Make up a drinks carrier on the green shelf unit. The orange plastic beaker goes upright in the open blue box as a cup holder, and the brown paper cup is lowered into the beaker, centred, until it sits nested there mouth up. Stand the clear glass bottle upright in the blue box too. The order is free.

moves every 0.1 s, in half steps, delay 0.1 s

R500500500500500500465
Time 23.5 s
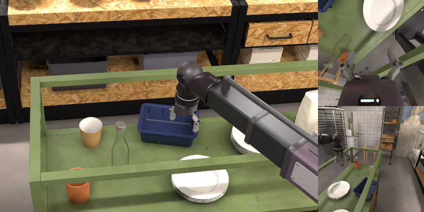C541 R534768542500600500582500443070e550719523

R483500498500492500500
R458500494500480500500
R431500490502468501500
R411500486501458503500
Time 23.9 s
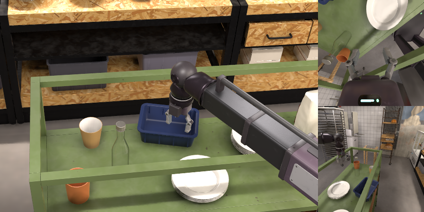C541 R528768541500600500587500452047e546719523

R401500483501454503500
R396500483499452502500
R398500484499452502500
R398500484501452503500
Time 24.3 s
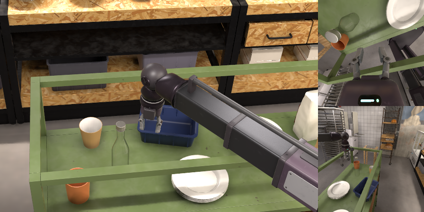C541 R506768537498600500599502485035e528719521

R399500482500452504500
R399500482498452504500
R400500485499452502500
R398500484499452502500
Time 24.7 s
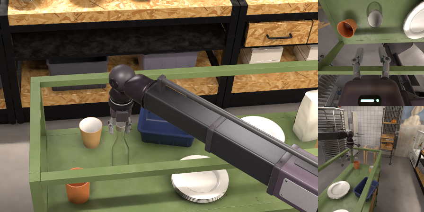C541 R483768533497600499598504522035e508719519

R409500485499458502500
R427500489499466502500
R454500492499478502500
R483500498
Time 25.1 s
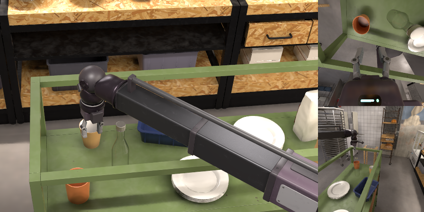C541 R465768530496600497587504549035e489719518

hold
R502500501499500502500
R500500500
hold
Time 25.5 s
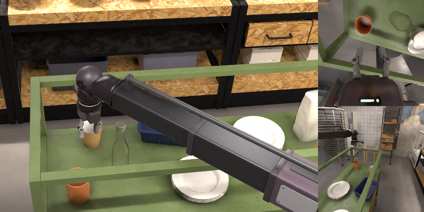C541 R464768530496600497586505551035e487719518

R496498500
R487498498502500501500
R486500497
hold
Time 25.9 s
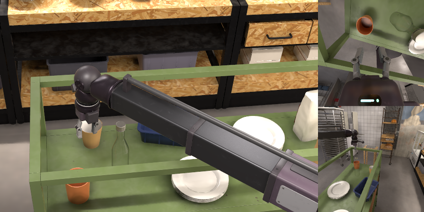C541 R462768529495600498586505551035e486719518

hold
hold
hold
R499508502e499508502
R499520502e499520502
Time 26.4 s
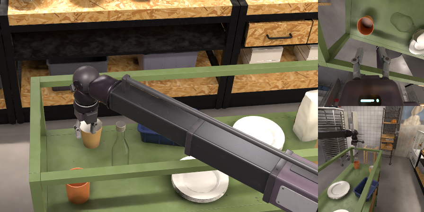C541 R462768529495600498586505551035e485719517

R500534500e500534500
R500544500e500540500
R500554500e500544500
R502558501e498544499
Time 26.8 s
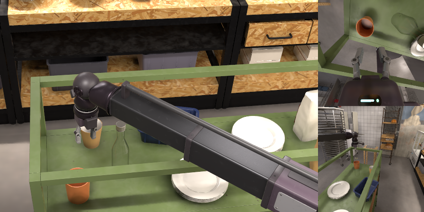C541 R461774529495600498586505551035e485726517

R502556501e500544500
R500556500e500544500
R500556500e498544499
R500556500e500544500
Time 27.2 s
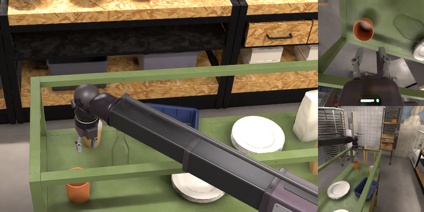C541 R462784529495600498586505551035e485736517

R500556500e500544500
R500556500e500544500
R500558500e500544500
R500556500e500544500
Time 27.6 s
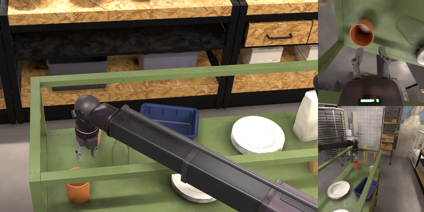C541 R461794529495600498586505551035e485746517

R502554501e500544500
R502548501e500544500
R500536500e500536500
hold
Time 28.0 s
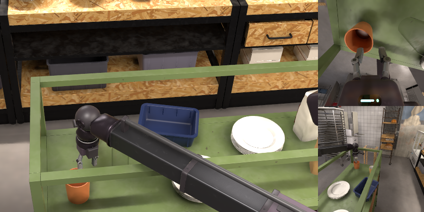C541 R462804529495600498586505551035e485756517

R500502500
hold
hold
hold
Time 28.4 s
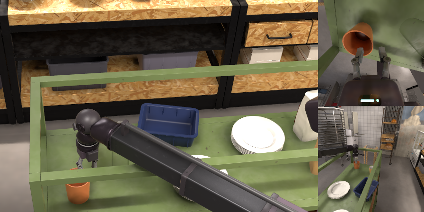C541 R461807529495600498586505551035e485758517

R502506501e500506500
R502518501e500520500
R500530500e500532500
R500532500e498532499
R500522500e500522500
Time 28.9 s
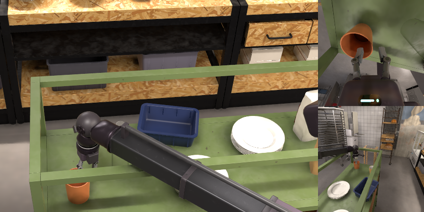C541 R462810529495600498586505551035e485761517

hold
hold
hold
hold
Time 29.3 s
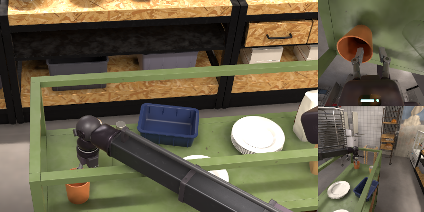C541 R462813529495600498586505551035e485764517

R500500500500500500472
hold
hold
hold
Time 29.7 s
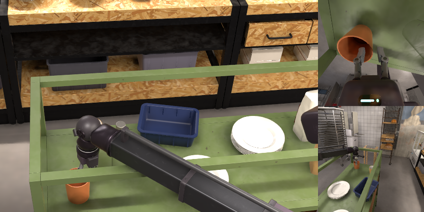C541 R461813529495600498586505551022e485764517

hold
hold
hold
hold
R500496500
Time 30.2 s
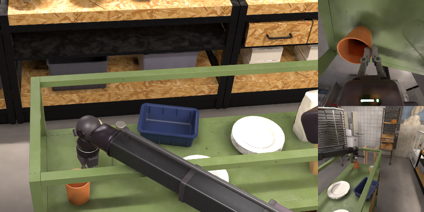C541 R461813529495600498586505551003e485764517

R500484500e500484500
R502468501e500468500
R502454501e500460500
R502444501e500456500
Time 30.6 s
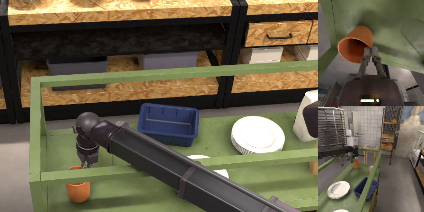C541 R462808529495600498586505551003e485761517

R500442500e500456500
R500444500e500456500
R500442500e500456500
R500442500e500456500
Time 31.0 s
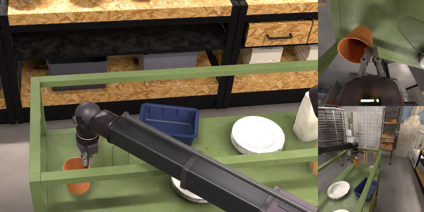C541 R462798529495600498586506551003e485751517

R500444500e500456500
R500452500e500456500
R502468501e500470500
hold
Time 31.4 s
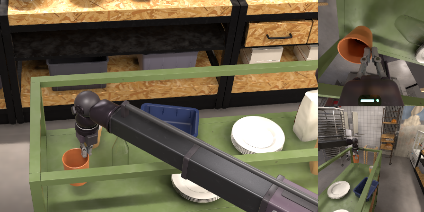C541 R461788529495600498586505551003e485741517

R500502500
hold
R500500500
hold
R504500513500506500500
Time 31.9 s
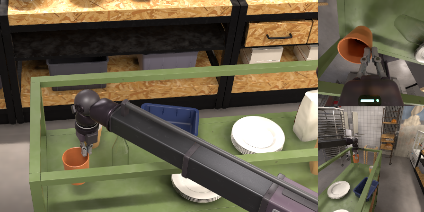C541 R462788529495600498586505551003e485740517

R512500538500518500500
R524500562500532500500
R535500581500544500500
R542500589500548500500
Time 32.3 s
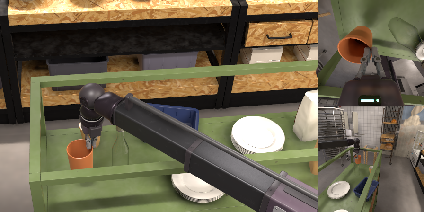C541 R465788539495600499594505535003e487740524

R548500590500550500500
R553500585500552500500
R559498582500552500500
R564498578500550500500
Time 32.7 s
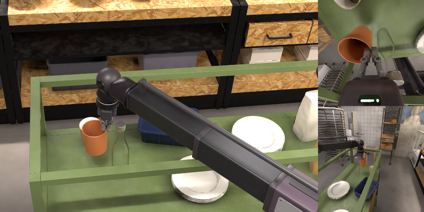C541 R476788559495600500600505497003e496740540

R567500575502550501500
R571500572502550501500
R574500567500548500500
R578500562500548500500
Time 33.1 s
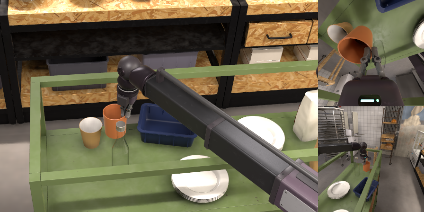C541 R491788575495600502591506460003e509740554

R582500560501548498500
R584498554501548498500
R586500551500546500500
R581500544500542500500
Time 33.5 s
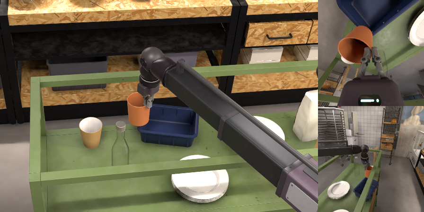C541 R509788588497600504571505429003e524739566

R568500535500534500500
R544498520500522500500
R519498507
hold
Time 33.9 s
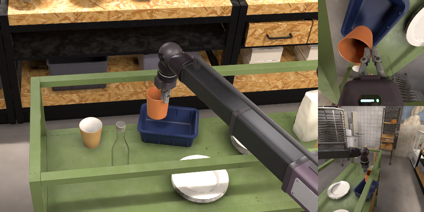C541 R521788594497600504553505416003e537739572

hold
R500502500
R500508500e498510499
R500522500e500524500
R500540500e500536500
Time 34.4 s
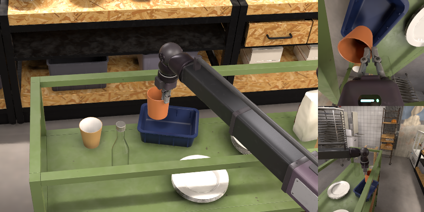C541 R521789594497600504554505416003e537740572

R499552502e500544500
R500558500e500544500
R500558500e500544500
R502554501e501544498
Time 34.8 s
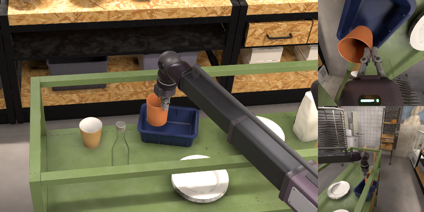C541 R521798594498600504554505416003e537749572

R502556501e501544498
R500552500e501544498
R500544500e499544497
R500526500e501528498
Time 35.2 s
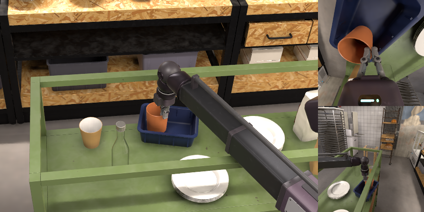C541 R521808594498600504554505416003e537759572

hold
hold
hold
hold
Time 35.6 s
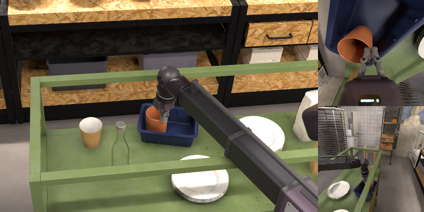C541 R521811594497600504554505416003e537763572

R500500500500500500523
hold
hold
hold
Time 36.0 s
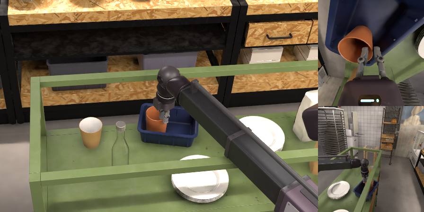C541 R521811594497600504554505416019e537763572

hold
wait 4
R500490500e501490498
R500474500e501476498
R502466501e501466498
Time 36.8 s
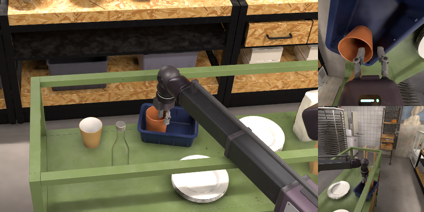C541 R521811594497600504554505416029e537762572

R502470501e501472498
R500486500
hold
hold
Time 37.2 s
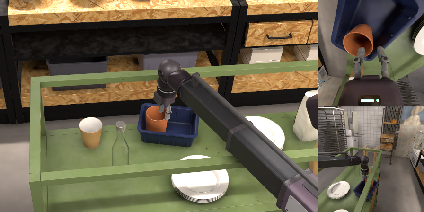C541 R521805594497600504554505416029e537756572

hold
hold
R475498492502500501506
R446498483
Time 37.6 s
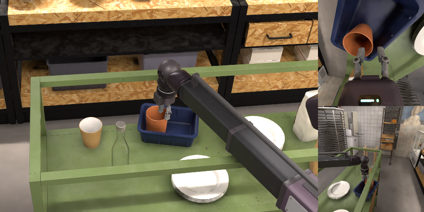C541 R521805594497600504554505416029e537756572

R421500475502500501500
R406500472502500501500
R399500469502500501500
R397498468504500502500
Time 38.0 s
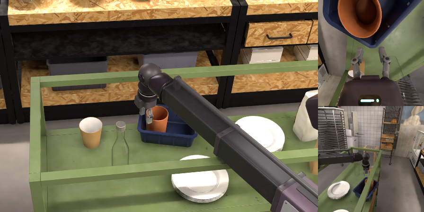C541 R503805588497600506554507416035e523756567

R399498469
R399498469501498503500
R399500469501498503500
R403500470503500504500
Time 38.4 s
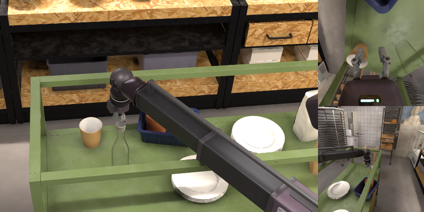C541 R480805581496600507554509416035e503756561

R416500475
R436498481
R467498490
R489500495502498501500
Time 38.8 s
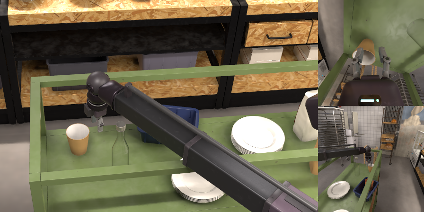C541 R464805576495599509554510416035e486756556

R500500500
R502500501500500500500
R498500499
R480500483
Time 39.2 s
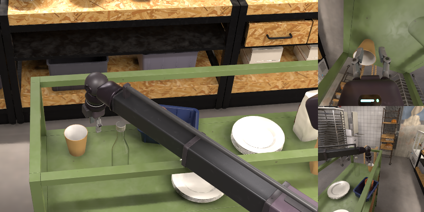C541 R463805576494599509554511417035e485756555

R457498465
R449500456498502499500
R451500459
R472500476499502502500
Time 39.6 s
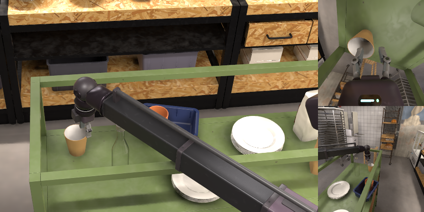C541 R454805568495600508554510416035e478756550

hold
hold
hold
hold
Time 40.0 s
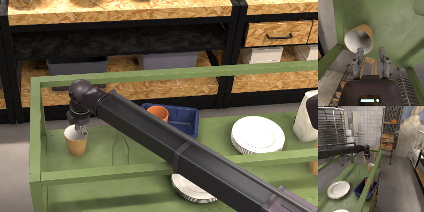C541 R452805566494599508553510416035e475756547

R500510500e498510499
R500524500e498524499
R500534500e498534499
R500532500e498532499
R500516500e498518499
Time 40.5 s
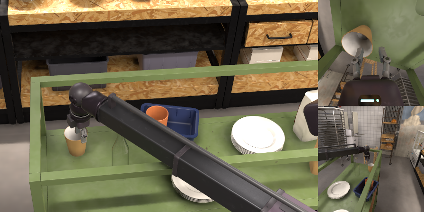C541 R452809566494599508553510416035e475761547

hold
R500498500
hold
hold
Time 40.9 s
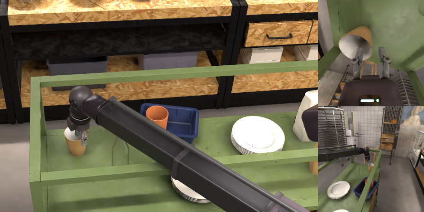C541 R452812566494599508553510416035e475763547

R500500500500500500465
hold
hold
hold
hold
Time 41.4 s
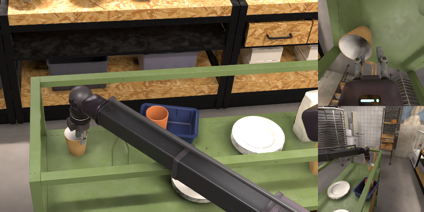C541 R452812566494599508553510416019e475763547

hold
hold
hold
hold
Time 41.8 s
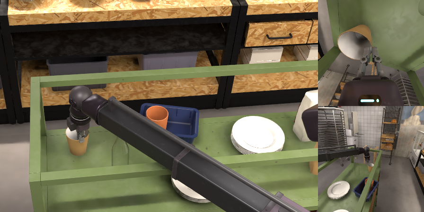C541 R452812566494599508553510416003e475763547

hold
R502498501
R502490501e500490500
R500476500e500476500
R500460500e498464499
R500448500e498456499
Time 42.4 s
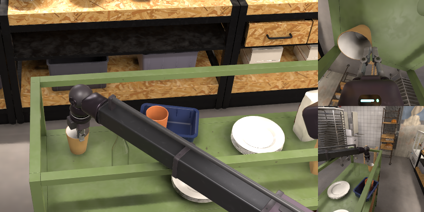C541 R452809566494599508553510416003e475761547

R500442500e501456498
R500444500e501456498
R500444500e500456500
R502444501e500456500
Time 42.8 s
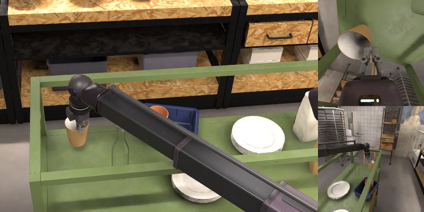C541 R452799566494599509553511416003e475751547

R502442501e500456500
R500442500e500456500
R500444500e498456499
R500446500e498456499
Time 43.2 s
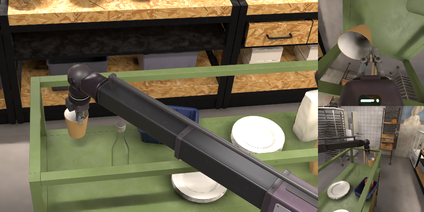C541 R452789566494599509553511416003e475741547

R500458500e499458502
R500474500e499474502
hold
hold
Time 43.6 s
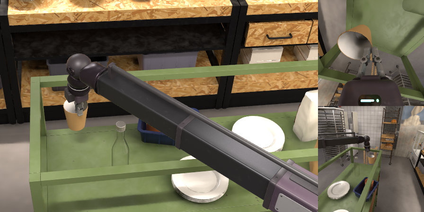C541 R452781566494599508553510416003e475732547

hold
hold
R522498509
R546500519
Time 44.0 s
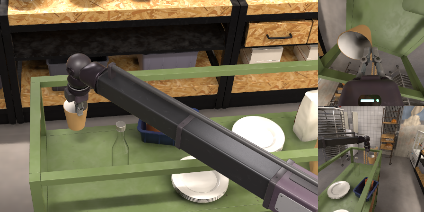C541 R452781566494599508553510416003e475732547

R570500527498500499500
R583500531
R586498533
R586498535
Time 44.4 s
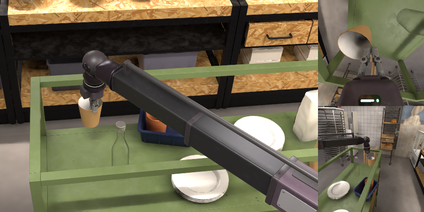C541 R465781571494600508553509416003e487732552

R586500535498500499500
R586500535
R586500533
R586500533
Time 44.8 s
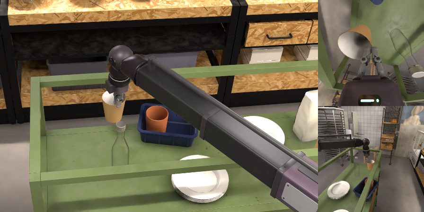C541 R484781579495600507553509416003e505732558

R586500533499500497500
R584500534
R586500535
R585500532498500499500
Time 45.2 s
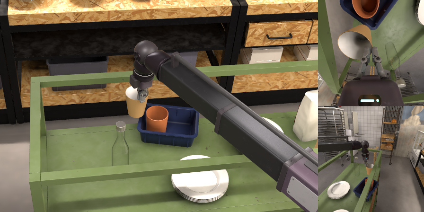C541 R503781587495600506553508416003e521732565

R572500526
R554500521
R529500513
hold
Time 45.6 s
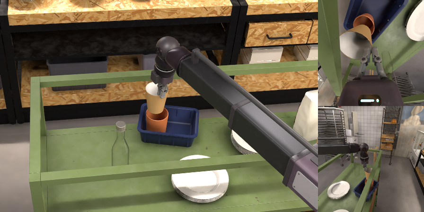C541 R519781593496600505554507416003e536732570

hold
hold
hold
R500508500e500508500
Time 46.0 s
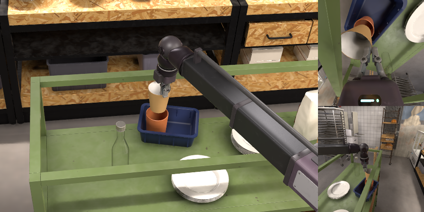C541 R520781593496600506554507416003e536732571

R500524500e500524500
R500542500e500538500
R500552500e500544500
R500558500e499544502
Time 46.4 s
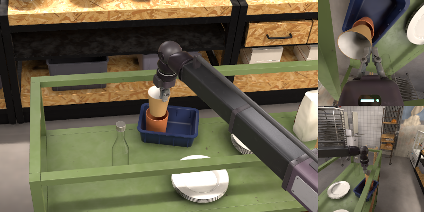C541 R520787593496600505554507416003e536737571

R500556500e499544502
R500556500e500544500
R500552500e500544500
R500540500e501540498
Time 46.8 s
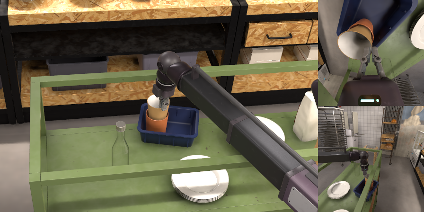C541 R520797593496600505554507416003e536747571

hold
hold
hold
hold
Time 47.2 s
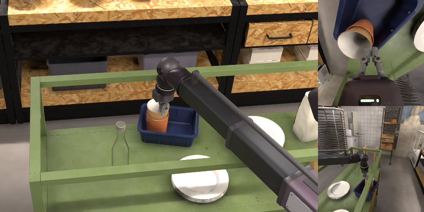C541 R520801593496600506554507416003e536752570

R500500500500498500523
hold
R502500501500500500500
hold
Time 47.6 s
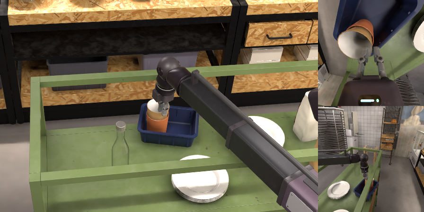C541 R520801593496600505554507416017e536752570

R500500500
hold
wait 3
R500490500e500492500
R500476500e500476500
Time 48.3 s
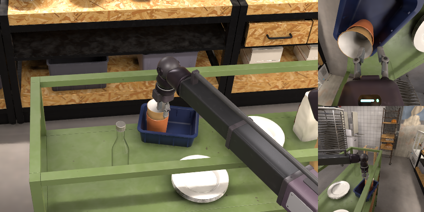C541 R520801593496600505554507416029e536752571

R500462500e500464500
R500450500e500458500
R500442500e503456499
R502442501e503456499
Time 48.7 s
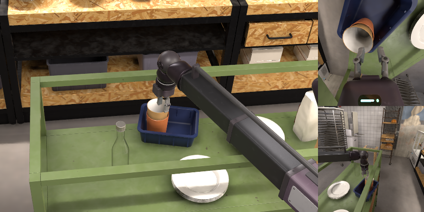C541 R520794593496600506554507416029e536745571

R502442501e503456499
R500444500e500456500
R500442500e500456500
R500444500e500456500
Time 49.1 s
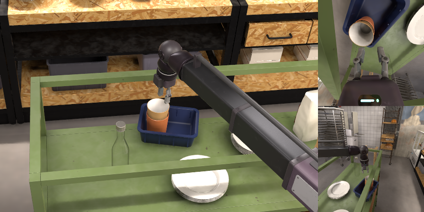C541 R520784593496600506554507416029e536735570

R500444500e500456500
R500446500e500456500
R500452500e500456500
R500466500e500466500
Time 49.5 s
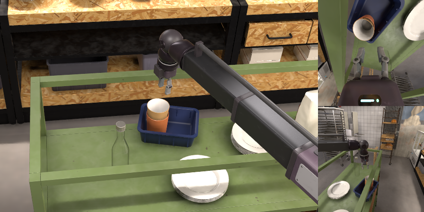C541 R520774593496600506554507416029e536725570

hold
hold
R497502496500500500526
R486500479
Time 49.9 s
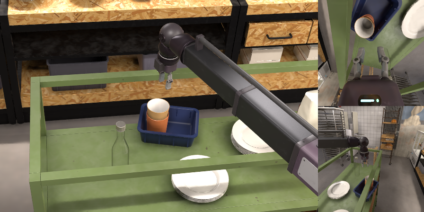C541 R520770593496600505554507416029e536721571

R472500459498498499500
R455500439496494498500
R445500427496494498500
R441500423498494499500
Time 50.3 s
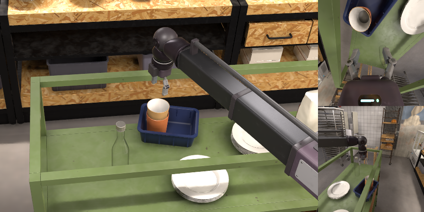C541 R514770585497600504556505417055e531721564

R442500421498494499500
R442500421496494498500
R442500421496494498500
R441500423496496498500
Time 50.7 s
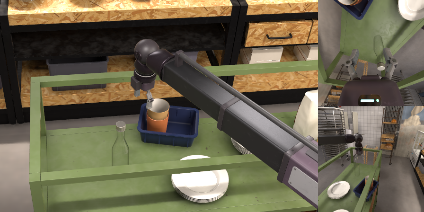C541 R501770567498600502560503420055e519721548

R443500423497496496500
R451500434496494498500
R463500450498496499500
R480500474
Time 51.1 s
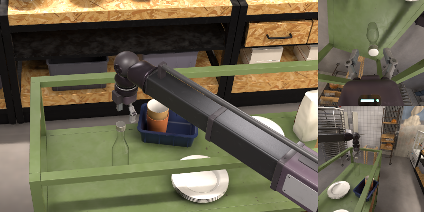C541 R489770551500600500563500422055e508721535

R495500493
hold
hold
R502504501
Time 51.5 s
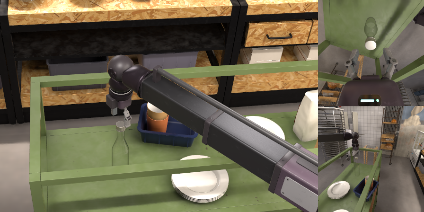C541 R486770547500600500563500422055e505721532

R502518501e502518501
R500534500e500534500
R500544500e500542500
R500544500e499544502
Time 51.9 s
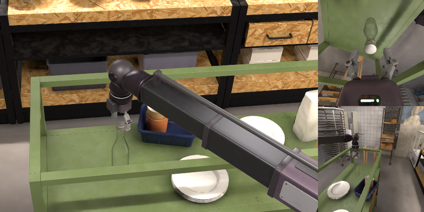C541 R486775547500600500563500422055e505725532

R500536500e499536502
R500520500e499520502
hold
hold
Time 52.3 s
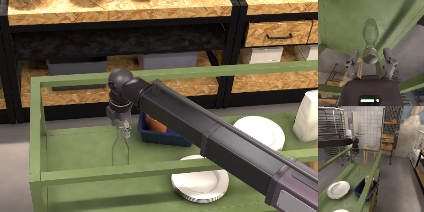C541 R486781547500600500563500422055e505732532

hold
hold
R497500501
R497500501500500500460
R497500501500500500460
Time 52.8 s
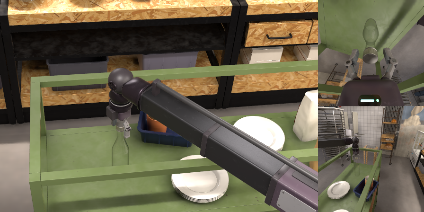C541 R486781547500600500563500422055e505732532

R500500500500500500460
R500500500500500500460
R500500500500500500460
hold
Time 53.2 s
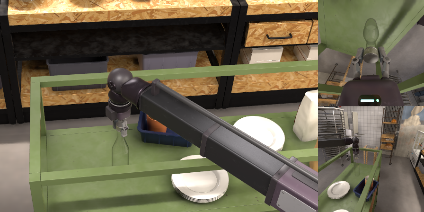C541 R486781547500600500563500422028e505732532

hold
hold
R500496500
R500484500e502484501
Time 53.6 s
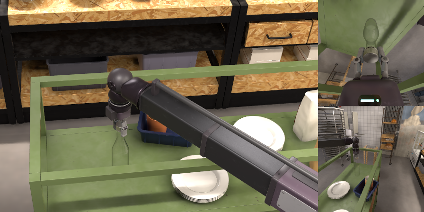C541 R485781547500600500563500422028e505732532

R502466501e502468501
R502450501e502458501
R502442501e500456500
R500440500e500456500
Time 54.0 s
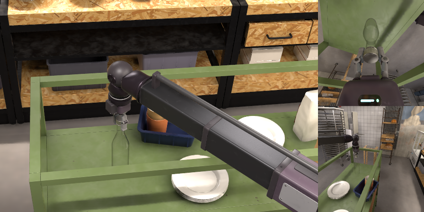C541 R486774548500600500563500422028e505726532

R500440500e500456500
R501440498e500456500
R501446498e500456500
R500458500e500460500
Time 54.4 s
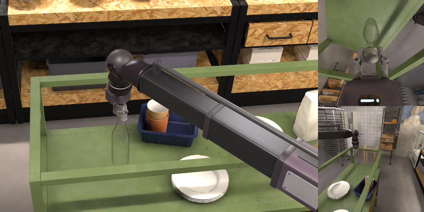C541 R485764548500600500563500422028e505716532

hold
R502494501
hold
hold
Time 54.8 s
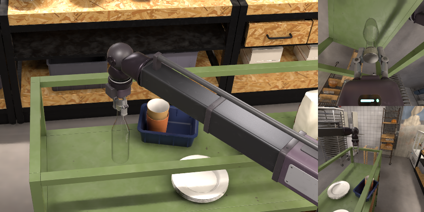C541 R485760548500600500563500422028e505711532

hold
R520500508500496500500
R540500518500494500500
R560498528500492500500
R571498536500490500500
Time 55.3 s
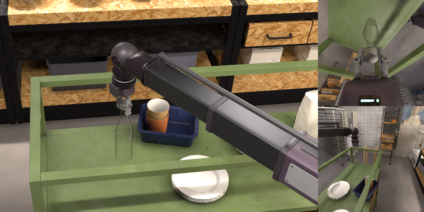C541 R490760549500600500565500424028e509711533

R574500540500488500500
R572500544500488500500
R571500545500488500500
R570498547500488500500
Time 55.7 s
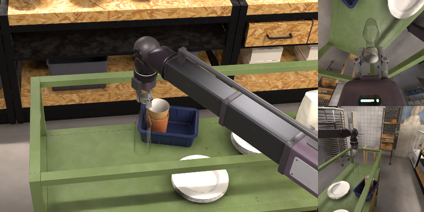C541 R505760558500600500571500430028e523711541

R568500551500488500500
R565500553501486498500
R559500557501486498500
R557500560500486500500
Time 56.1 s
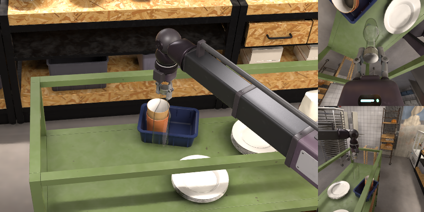C541 R520760570500600500578500437028e536711550

R554500566500484500500
R549500568500484500500
R540500572500484500500
R532500573500482500500
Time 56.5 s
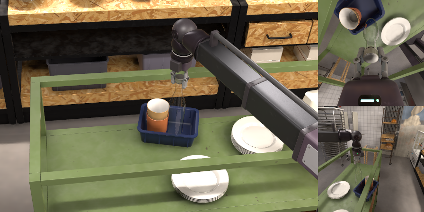C541 R531760584500600500584500446028e546711563

R521500565500484500500
R515500550501488498500
R506500528
hold
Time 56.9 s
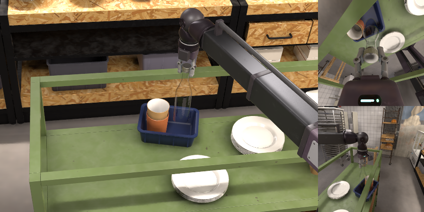C541 R536760598500600500590500457028e550711577

hold
hold
hold
R500508500e502510501
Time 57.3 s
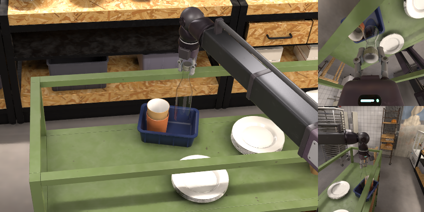C541 R537760599500600500590500457028e550711578

R500524500e502526501
R500540500e502538501
R500552500e502544501
R500554500e502544501
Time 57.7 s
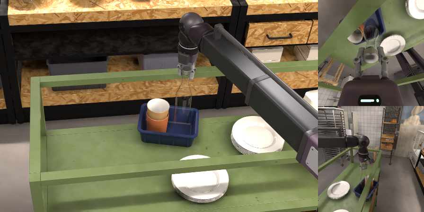C541 R537766599500600500590500457028e550716578

R501554498e502544501
R501554498e503544499
R500550500e502544501
R502540501e502542501
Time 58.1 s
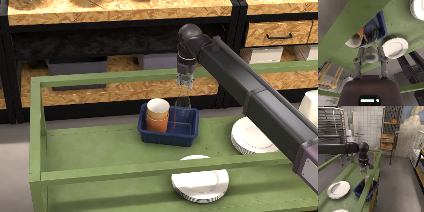C541 R537776599500600500590500457028e550726578

R502522501e502524501
Re502506501
hold
hold
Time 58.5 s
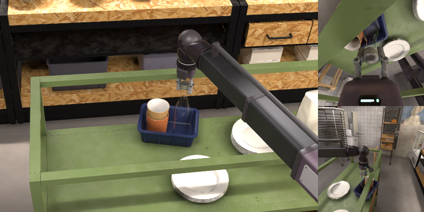C541 R537780599500600500590500457028e550731578

hold
R500502500499500502532
hold
R500500500500500500500
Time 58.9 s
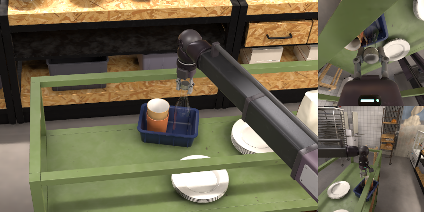C541 R537780599500600500590500457032e550731578

hold
hold
hold
hold
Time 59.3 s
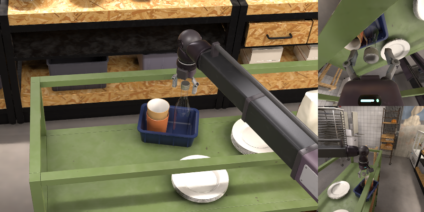C541 R537780599500600500590500457060e550731578

hold
R500498500
R500488500e501488498
R500472500e501472498
R500456500e501460498
R500444500e501456498
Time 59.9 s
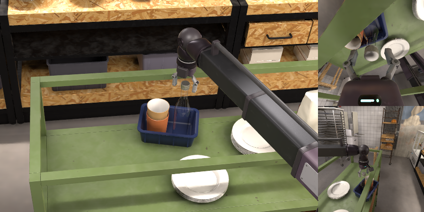C541 R537777599500600500590500457060e550729578

R500440500e501456498
R500444500e501456498
R500444500e501456498
R502444501e501456498
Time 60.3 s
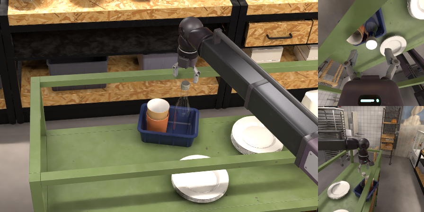C541 R537767599500600500590500457060e550718578

R502448501e501456498
R500458500e501458498
R500476500
hold
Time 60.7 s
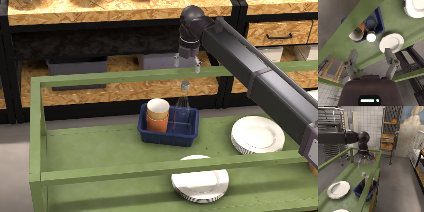C541 R537757599500600500590500457060e550709578

hold
hold
hold
hold
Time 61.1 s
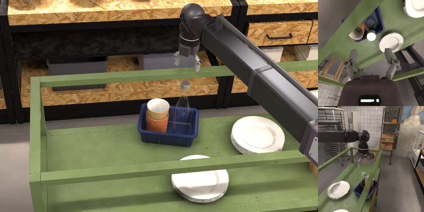C541 R537757599500600500590500457060e550708578

hold
hold
hold
hold
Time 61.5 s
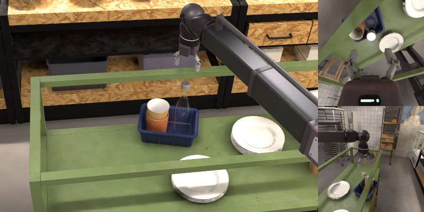C541 R537757599500600500590500457060e550708578

hold
hold
hold
hold
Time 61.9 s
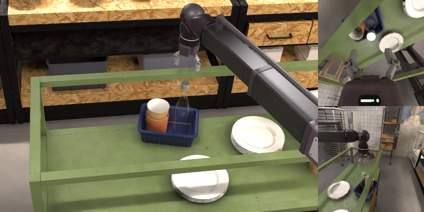C541 R537757599500600500590500457060e550708578

done
